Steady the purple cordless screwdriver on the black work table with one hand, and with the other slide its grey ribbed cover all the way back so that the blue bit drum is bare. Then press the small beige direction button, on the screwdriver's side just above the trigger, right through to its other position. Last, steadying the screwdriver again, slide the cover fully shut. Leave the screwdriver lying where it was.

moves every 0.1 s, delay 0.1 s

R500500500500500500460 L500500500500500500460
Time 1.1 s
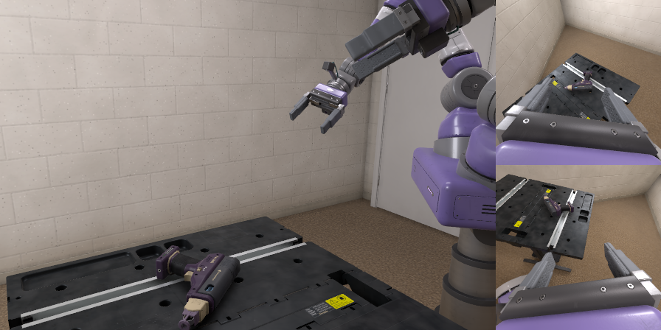C514 R536537516436558450427474563094e621446550 L536498402417553516535528590094e650441418

R497502495500500500460 L497504500502499499460
R492504487499501500460 L492510500506497498460
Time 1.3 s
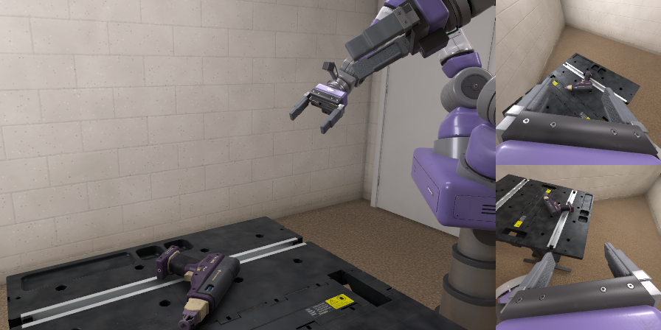C514 R536537516436558450427474563094e621446550 L536498402417553516534528590094e650441418

R485508478498501499500 L486518499510495496500
R480510470497502499500 L482524499513493495460
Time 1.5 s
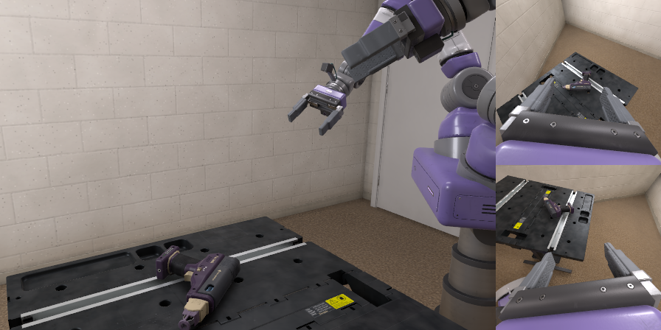C514 R533539512436557449427475564088e618446550 L533501402417554516532522592080e648440417

R477511467497502499460 L479527499514491494460
R477511466497502499460 L479528499515491494460
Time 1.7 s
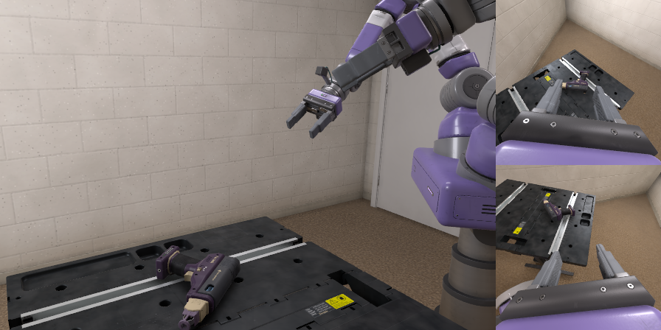C514 R529541505436557449428477566059e612448548 L529506402419555517528511595051e642440413

R477511467497502499460 L480528500515492494460
R477512466497502499463 L480528500515492494470
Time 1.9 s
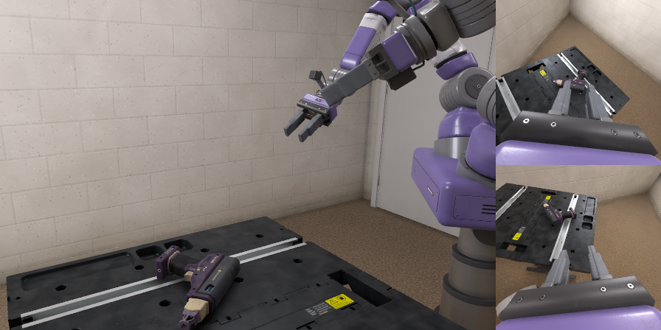C514 R524544498435556449429479567030e606450544 L525513402420557519521498598023e635439409

R477512466497502499500 L480527499515491494500
R478512467497502499500 L480527499515491495500
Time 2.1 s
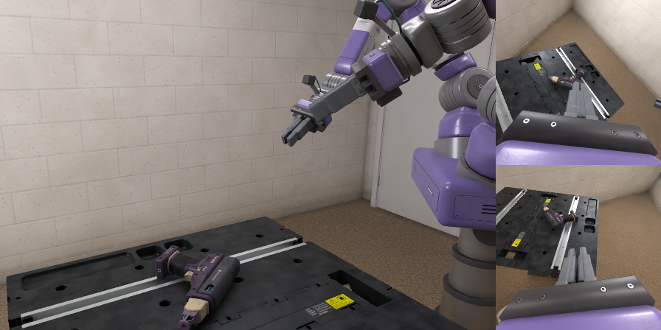C514 R519546490435556448429482568001e599453540 L520519402422559520515486598000e627440406

R478511467497502499500 L480527500515491495500
R478512466497502499500 L480527500515492494500
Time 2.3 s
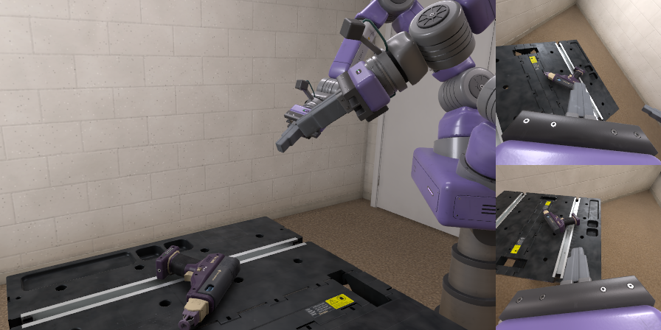C514 R514549483435555448430484570000e593456534 L516525402422559522508475596000e618441404

R478513466497502499500 L479527500515492494500
R478513467497502500500 L479528499515491494500
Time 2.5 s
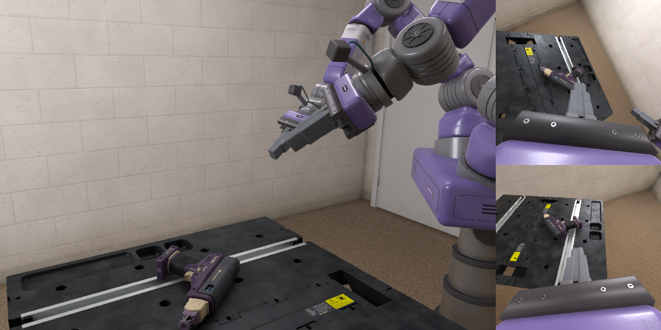C514 R509552475435555447431486571000e588459529 L511531402424560524500463593000e610443403

R478513468497502500500 L479529499515491494500
R478514468497502499500 L479529500515492494500
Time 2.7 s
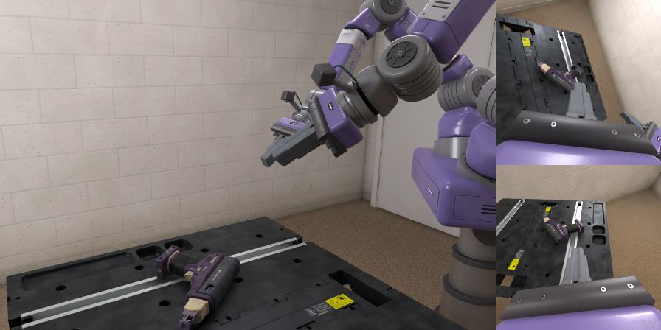C514 R504555468434554447432488572000e584463523 L506537402425561526492453588000e601445402

R478516467497502499500 L479530500514492494500
R478517467497502499500 L479530500514491495500
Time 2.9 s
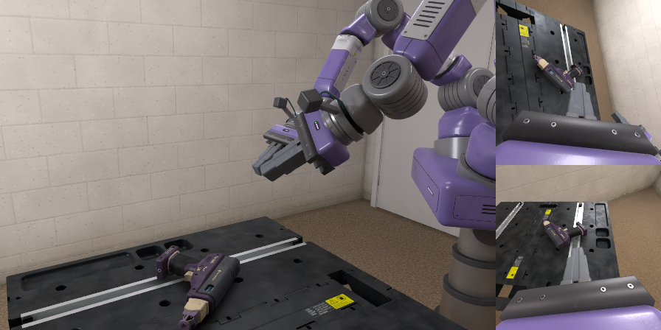C514 R499558461434553447433490574000e580468518 L502543401426561528485444581000e593449401

R479517469497502499500 L478531499515491495500
R480518469497502499500 L478532499515492494500
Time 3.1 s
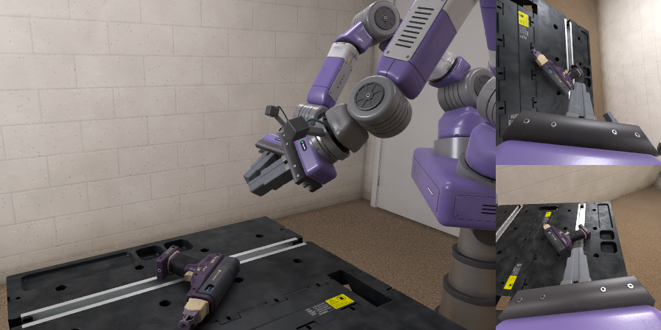C514 R494562453434553447434493575000e576473512 L497550401427561530477436573000e585454400

R479520470497502500500 L478534500515492494500
R479521470498502500500 L477535500515491494500
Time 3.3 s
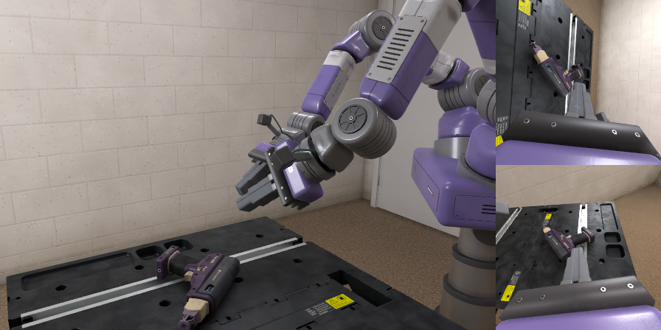C514 R490566447433552446435495576000e573479507 L492557401428561533470429564000e578460398

R480522470498502499500 L477536500515491494500
R481522471497502499500 L477537499515491494500
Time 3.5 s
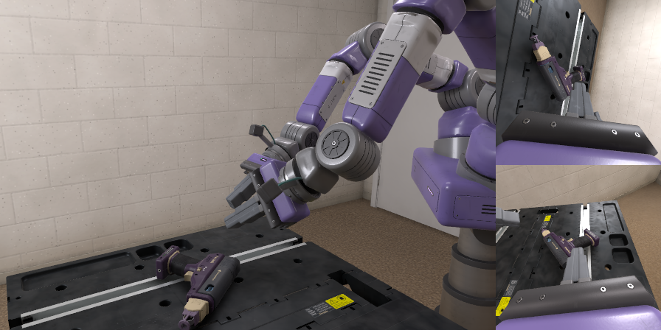C514 R485571440433551447436496577000e571487502 L487565401428560535463424553000e572467397

R482520474 L478536499514492495500
R484518477498501500500 L481531500512493496500
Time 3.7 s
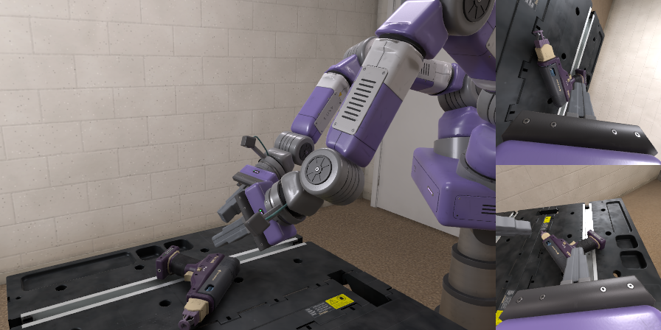C514 R481575434433551446437498578000e569495497 L482574401428559537456420542000e566476396

R488514482 L486523500509495497500
R492509488499501500500 L490516500506496498500
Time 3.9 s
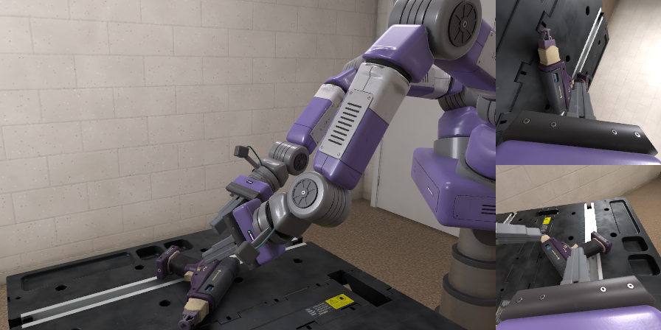C514 R478579429432550446437499578000e568504494 L478580401428558539452419532000e562484395

R495504494 L495509500503498499500
R498502498 L498503500
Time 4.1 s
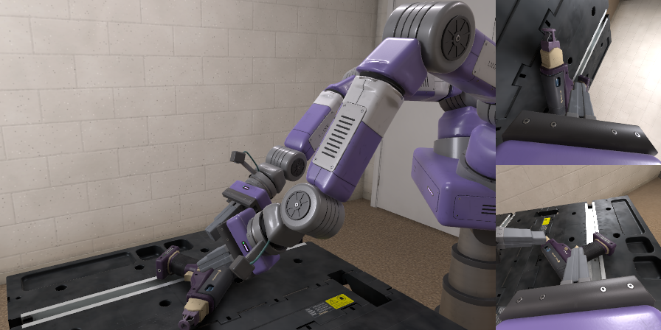C514 R477581426432550446438500578000e568509493 L476583401428557540450418528000e560489395

hold
hold
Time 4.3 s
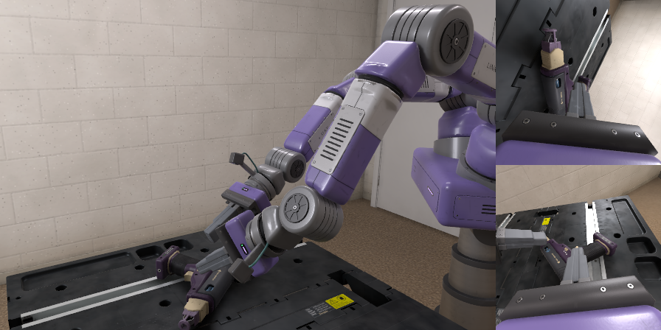C514 R476581426432550446438500578000e568510492 L476583401428557540450418528000e559490394

R500501500
R500505500 L500503499
R500509501 L500506500
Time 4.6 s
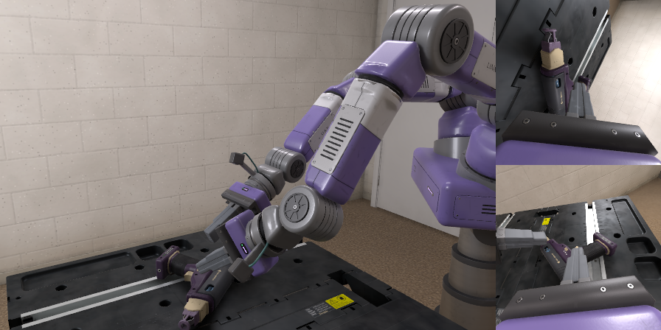C514 R476581426432550446438500578000e568510492 L476583401428557540450418528000e559490394

R500513501 L501509500
R500516500 L501509500
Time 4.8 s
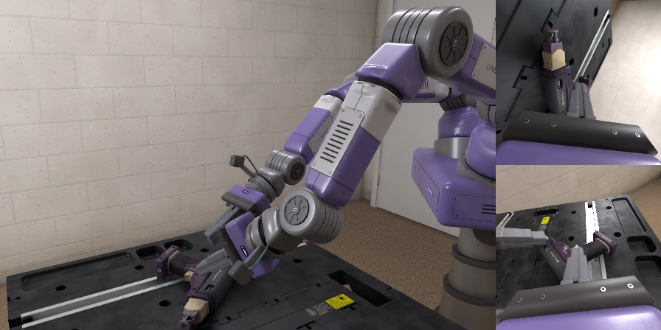C514 R476583426432550446438500578000e568512492 L476585401428557540450418528000e559491394

R500516500 L501511500
R501515501 L500512501
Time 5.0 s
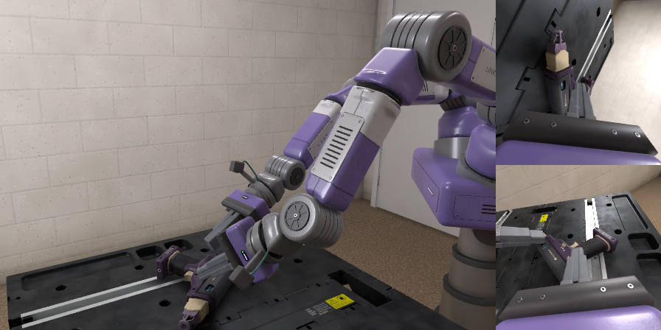C514 R476586426432550446438500578000e568515492 L476587401428557540450418528000e559492394

R501514501 L501513500
R503518502 L501513500
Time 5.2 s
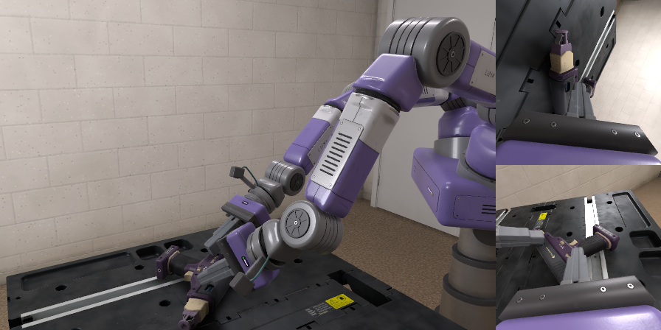C514 R476588426431549446438500578000e568518492 L476589401428557540450418528000e558494394

R504522502 L500514499
R504525502 L501517499
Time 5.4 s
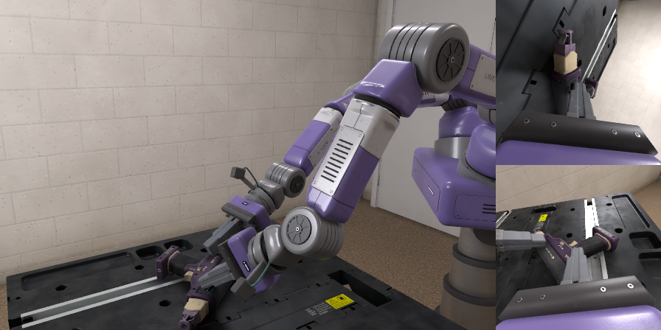C514 R476588426431547445438500578000e568519492 L477591401428556540451417528000e558496393

L502518501
L503517504
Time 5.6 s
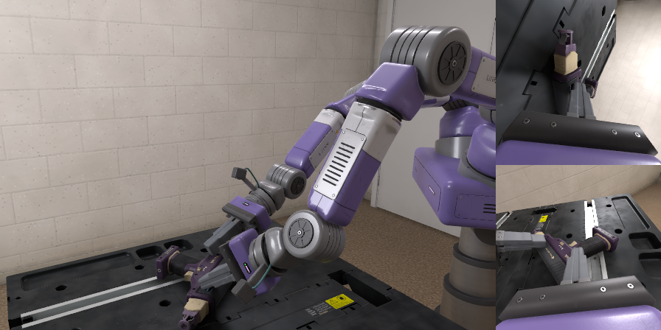C514 R476588427430545445438499579000e568520492 L477591401427555540452416528000e558497393

L505517510
L506517516
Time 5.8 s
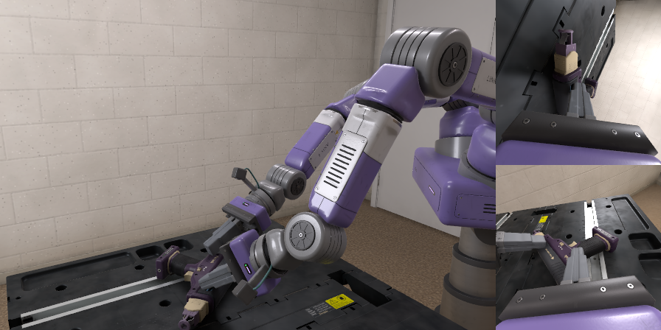C514 R476588427430545445438499579000e568520492 L477591401426554540453416528000e558497393

L508517520
L508517521
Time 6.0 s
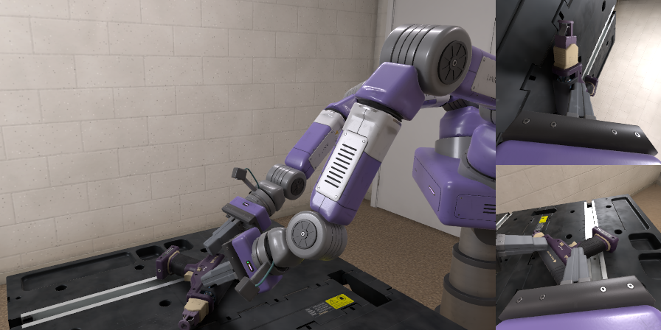C514 R476588427430545445438499579000e568520492 L478591404426554540453416527000e558496393

L508517521
L508517521499500495500
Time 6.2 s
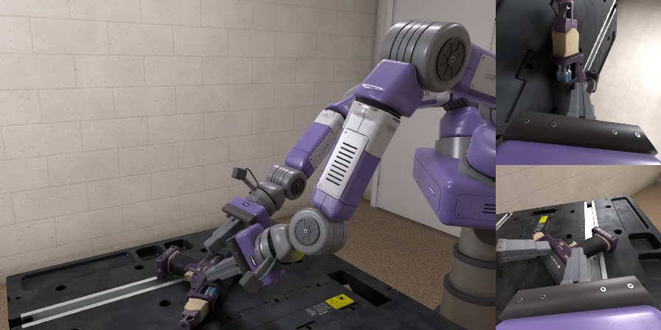C514 R476588427430545445438499579000e568520492 L479591409426554540453416527000e558495394

L507517518
L506517514
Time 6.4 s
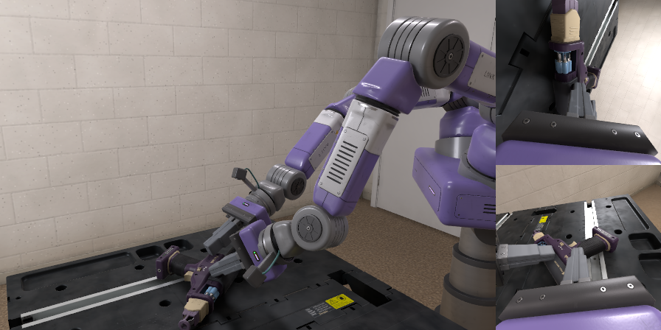C514 R476588427430545445438499579000e568520492 L480591413426554540453416527000e557494395

L504517507
hold
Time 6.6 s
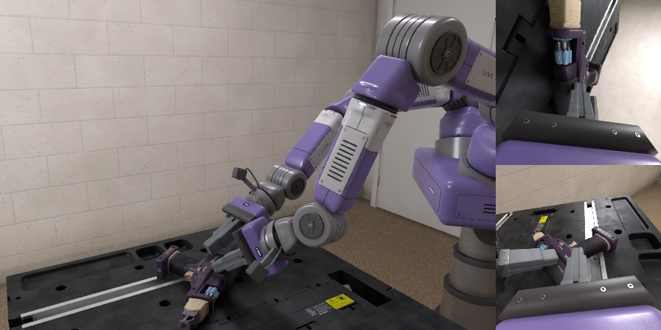C514 R476588427430545445438499579000e568520492 L481591416426554540453416527000e557493396

hold
L501506502e498496506
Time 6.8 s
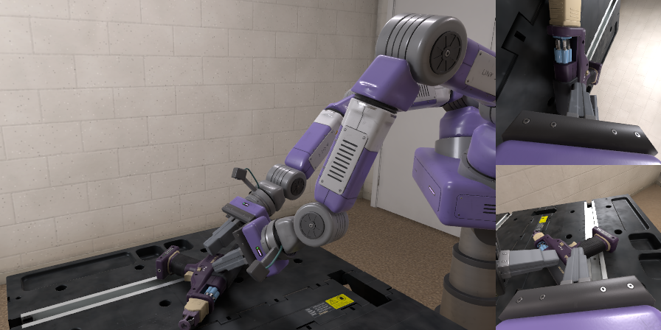C514 R476588427430545445438499579000e568520492 L481591416426554540453416527000e557493396

L499496501
L493490499
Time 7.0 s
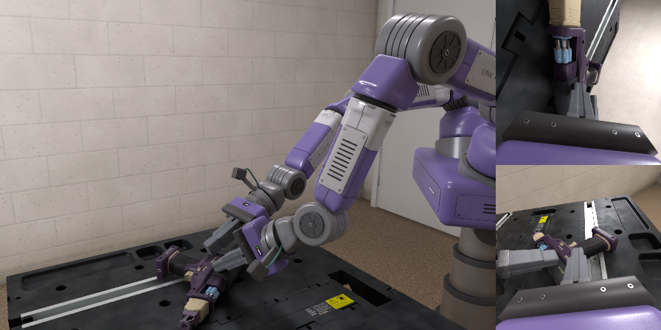C514 R475588427429545445438499579000e568520492 L481591416426555539452417527000e557492397

L485487495
L478492492
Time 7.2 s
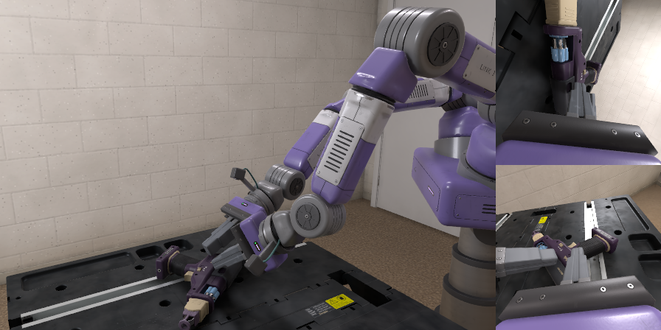C514 R475588427429545445438499579000e568520492 L481589416428557539450418528000e557490398

L475500492
L482508495
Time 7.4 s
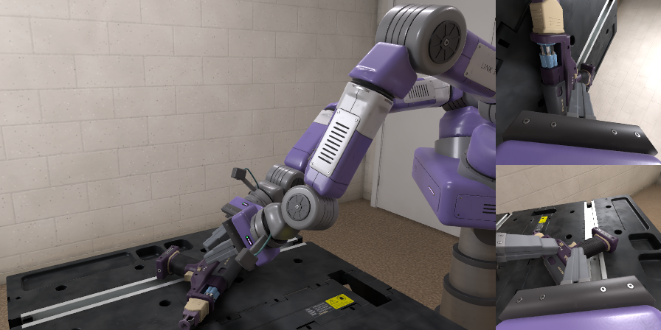C514 R475588427430545445438499579000e568520492 L476586414428557539450418528000e557490398

L492514497
L497515498
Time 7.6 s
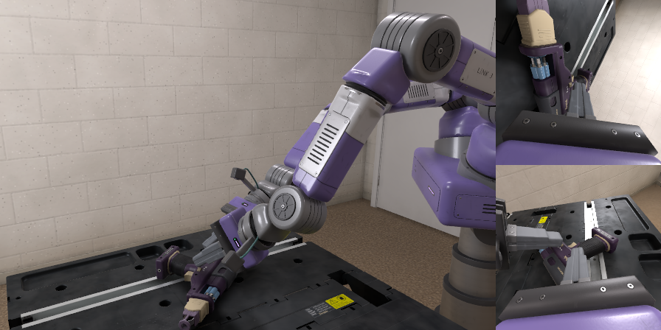C514 R475588427429545445438499579000e568520492 L472587413428557540450418528000e556493398

L499514499
L500514503
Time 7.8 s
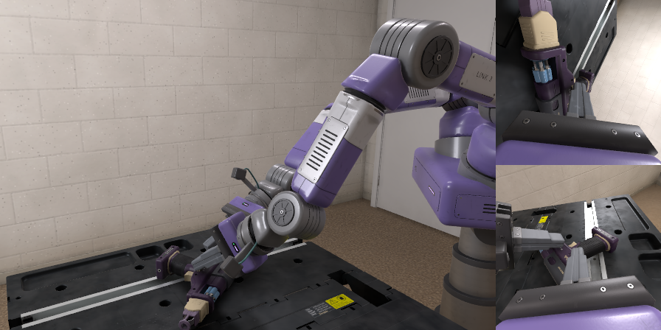C514 R476588427430545445438499579000e568520492 L472589413428557540451417528000e555495398

L502514507
L503514511
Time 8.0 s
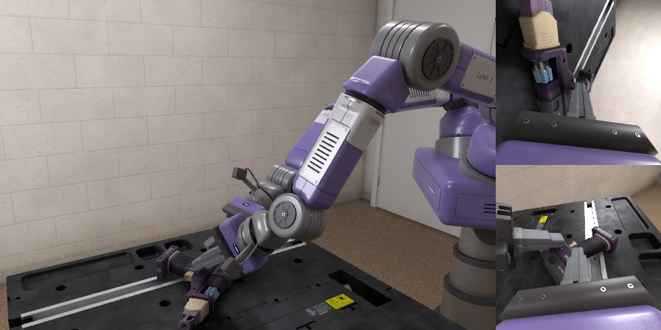C514 R476588427430545445438499579000e568520492 L472589413427556540452417528000e556495398

L503513512
L501509507
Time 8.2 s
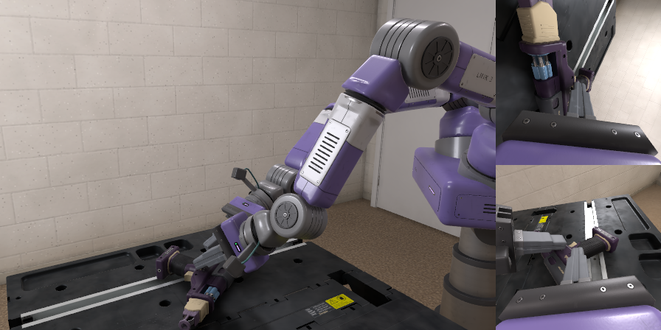C514 R476588427430545445438499579000e568520492 L473589415427555540452417528000e555494398

L499505502
L498499500
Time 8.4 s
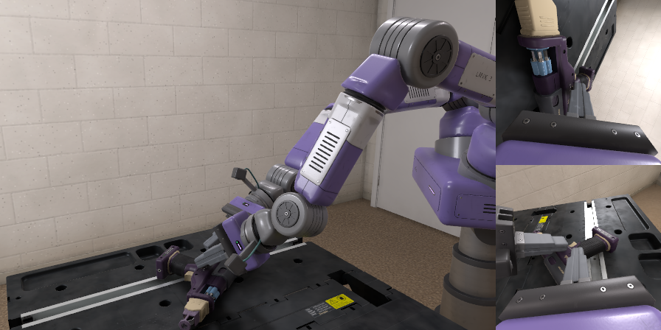C514 R476588427430545445438499579000e568520492 L473589416427556539452417528000e555494399

L498495499
L506494499
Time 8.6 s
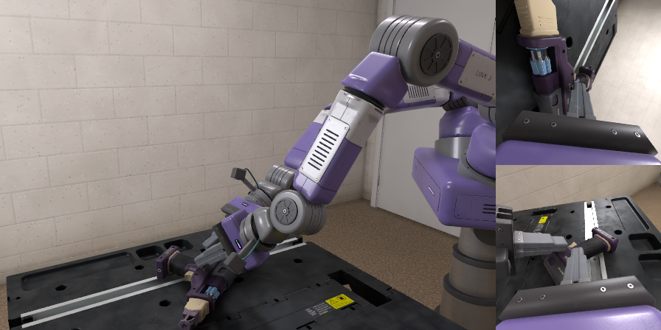C514 R475588427429545445438499579000e568520492 L473588416428557539450418528000e556493399

L515498498
L518505498
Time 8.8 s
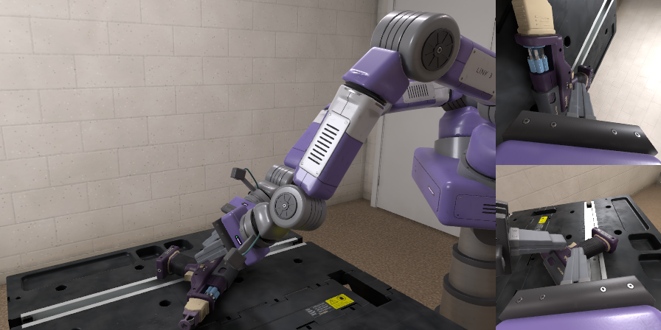C514 R475588427430545445438499579000e568520492 L474587416428557540450418528000e557491398

L515512499
L509517499
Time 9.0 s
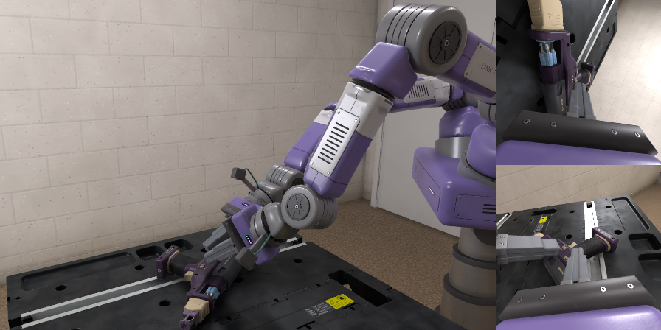C514 R475588427430545445438499579000e568520492 L479587416428557539450418528000e558489397

L503520498
L500514498
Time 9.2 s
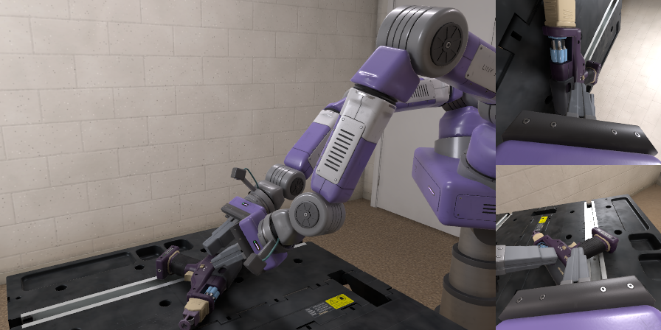C514 R475588427430545445438499579000e568520492 L481590416428557539450418528000e558491397

hold
hold
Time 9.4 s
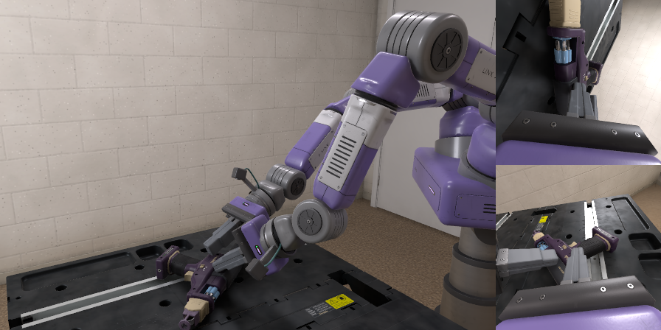C514 R476588427430545445438499579000e568520492 L482591416427556540452417528000e557492396

L498511495
L497511490
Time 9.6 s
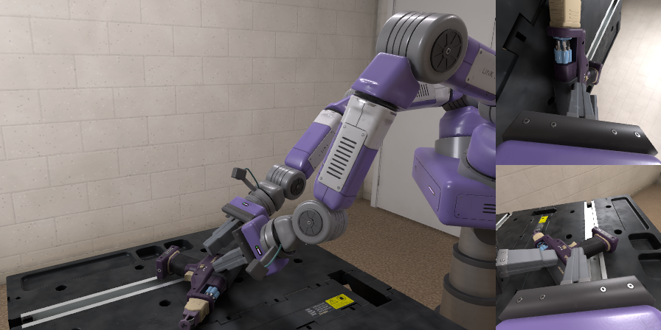C514 R476588427430545445438499579000e568520492 L482591416427555540452417528000e557492396

L495511484
L493511480
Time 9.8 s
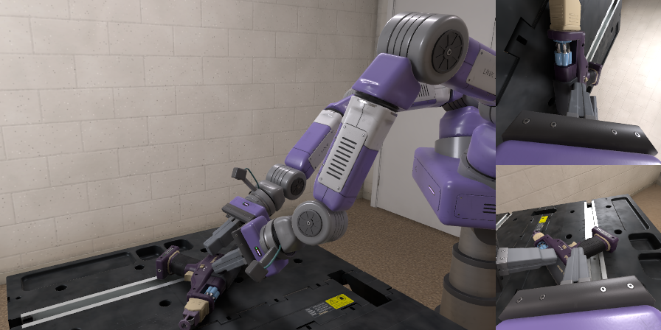C514 R476588427430545445438499579000e568520492 L481591414427555540452417527000e557493395

L492511477
L492511476
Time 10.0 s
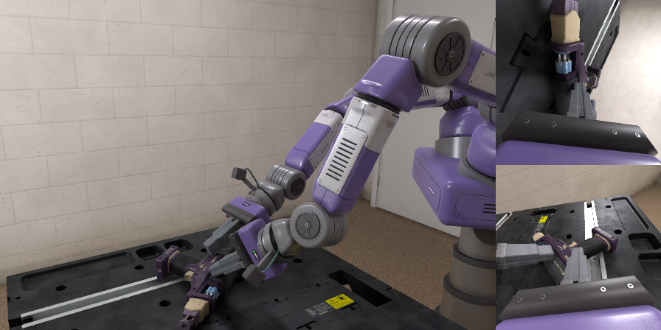C514 R476588427430545445438499579000e568520492 L480591411427555540452417527000e558494394

L492511478
L493511480
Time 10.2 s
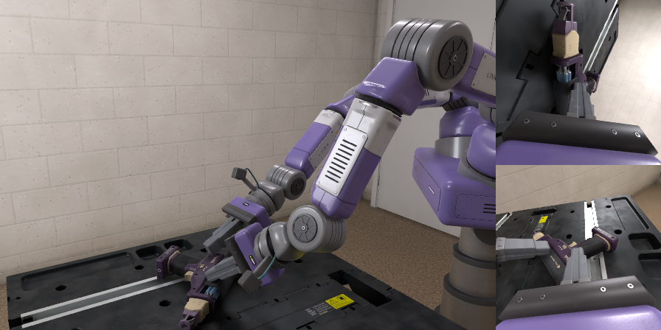C514 R476588427430545445438499579000e568520492 L479591406427556541452417528000e558495393

L494511484
L495511488
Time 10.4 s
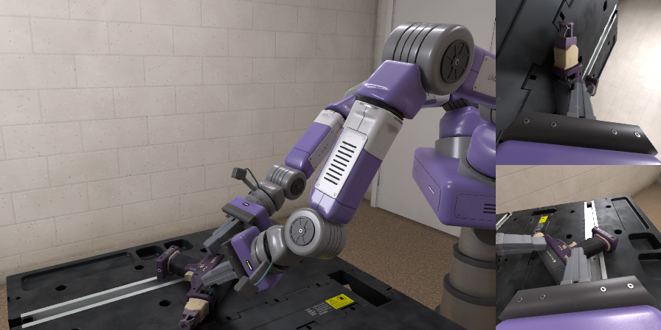C514 R476588427430545445438499579000e568520492 L477591402427556541452417528000e558497392

hold
hold
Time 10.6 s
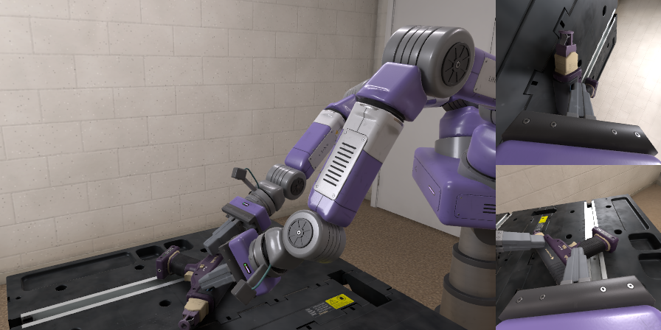C514 R476588427430545445438499579000e568520492 L477591401428556541452417528000e558497392

hold
R504519500 L499501496
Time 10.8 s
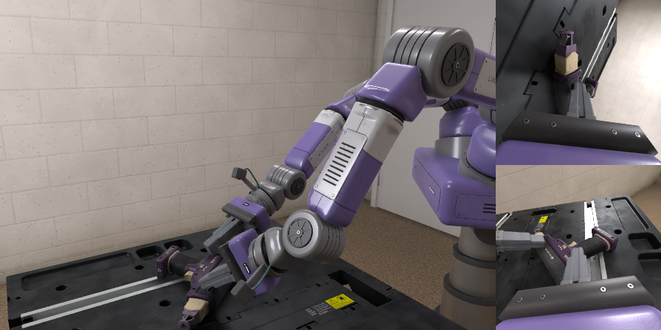C514 R476588427430545445438499579000e568520492 L477591401428556541452417528000e558497392

R503512500 L500491498
R502501500 L504482495e505478504
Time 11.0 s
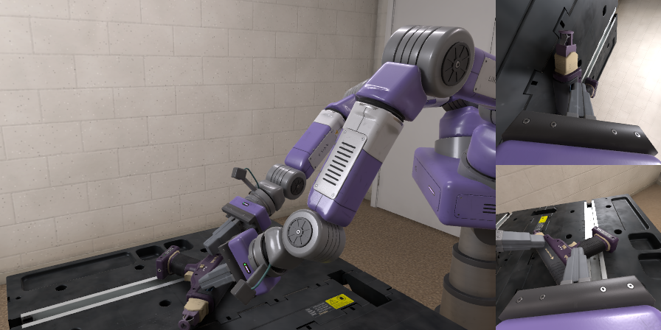C514 R476588427430545445438499579000e568520492 L477590401428556541451417528000e558496392

R502489501502500496540 L509474493500500500540
R502478505502500497540 L516472488500500500540
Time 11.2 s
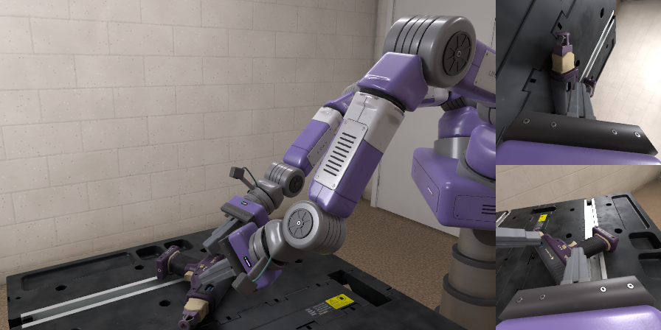C514 R476588427431548446438500578000e568518492 L478587400428557540450418528000e560492392

R504474509502500497540 L521472482500500500540
R510474515503500497540 L525475479500500500540
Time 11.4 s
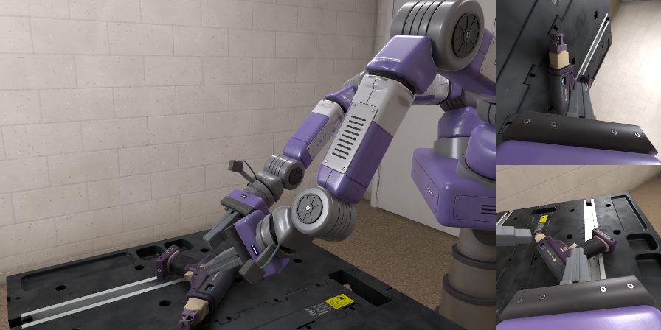C514 R476584428432550446438500578006e568513493 L481581397428557540450418528000e563486392

R514474521503500497540e505454509 L526479479500500500540
R517475525502500497540e507455512 L522484483500500500540
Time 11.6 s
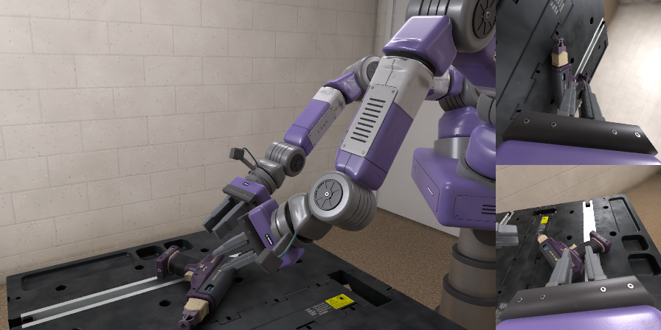C514 R478578431433553447438500578035e568504495 L486575393428557539450418528023e567480390

R518479525502500497540 L516489487500500500540
R515484520502500498531 L508494494500500500540
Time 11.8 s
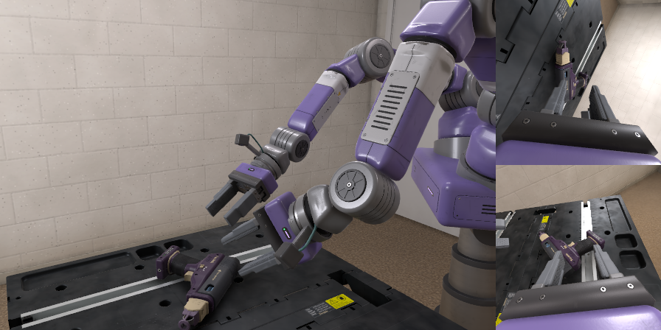C514 R481572436434555448438500579064e570494497 L492571389428557539450418528052e570476389

R511489514 L503499498500500499528
R506496508500500499500
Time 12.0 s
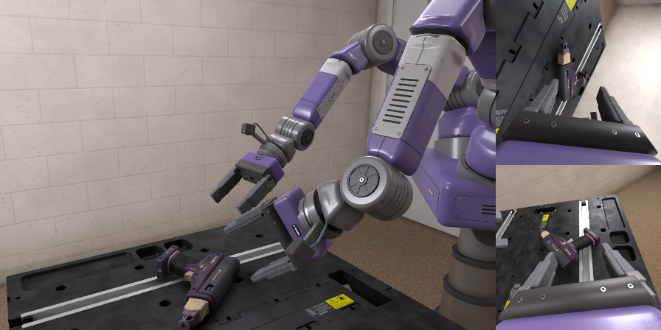C514 R485568441435556449438500579092e572487500 L494569387428557539450418528081e572475389

R501499503
hold
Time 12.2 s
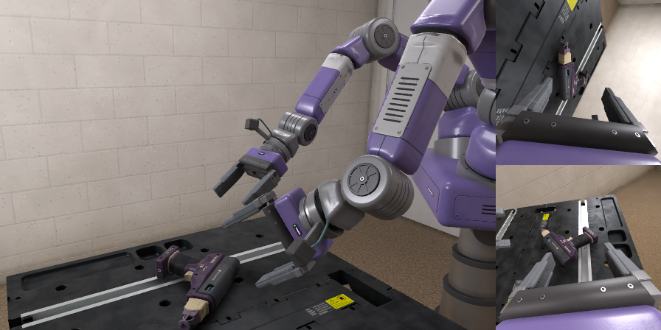C514 R487567443435557449438500579094e573484501 L494570387428558539449418528094e572475389

hold
hold
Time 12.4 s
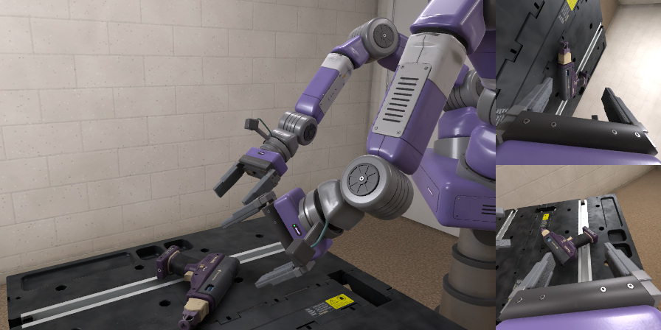C514 R486567443436557449438500579094e572484502 L494570387428558539449418528094e572475389

hold
hold
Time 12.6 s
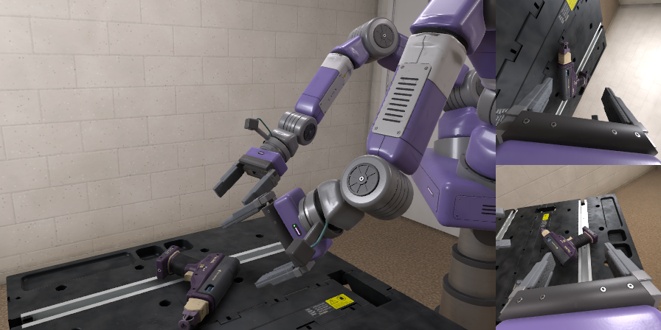C514 R486567443436557449438500579094e572484502 L494570387428558539449418528094e572475389

hold
hold
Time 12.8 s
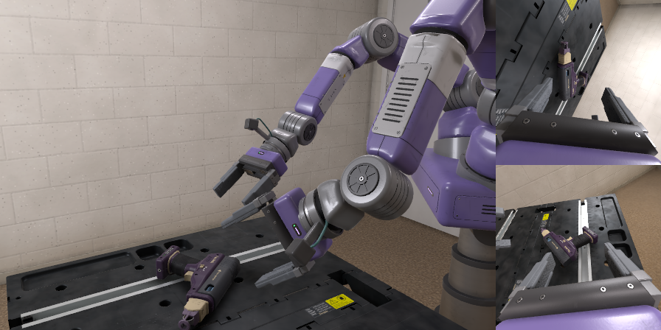C514 R486567443436557449438500579094e572484502 L494570387428558539449418528094e572475389

hold
hold
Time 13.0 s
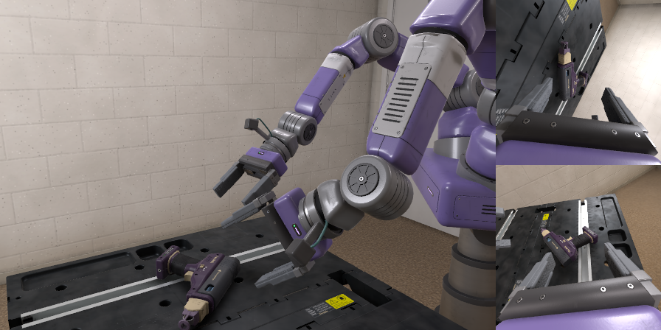C514 R486567443436557449438500579094e572484502 L494570387428558539449418528094e572475389

done
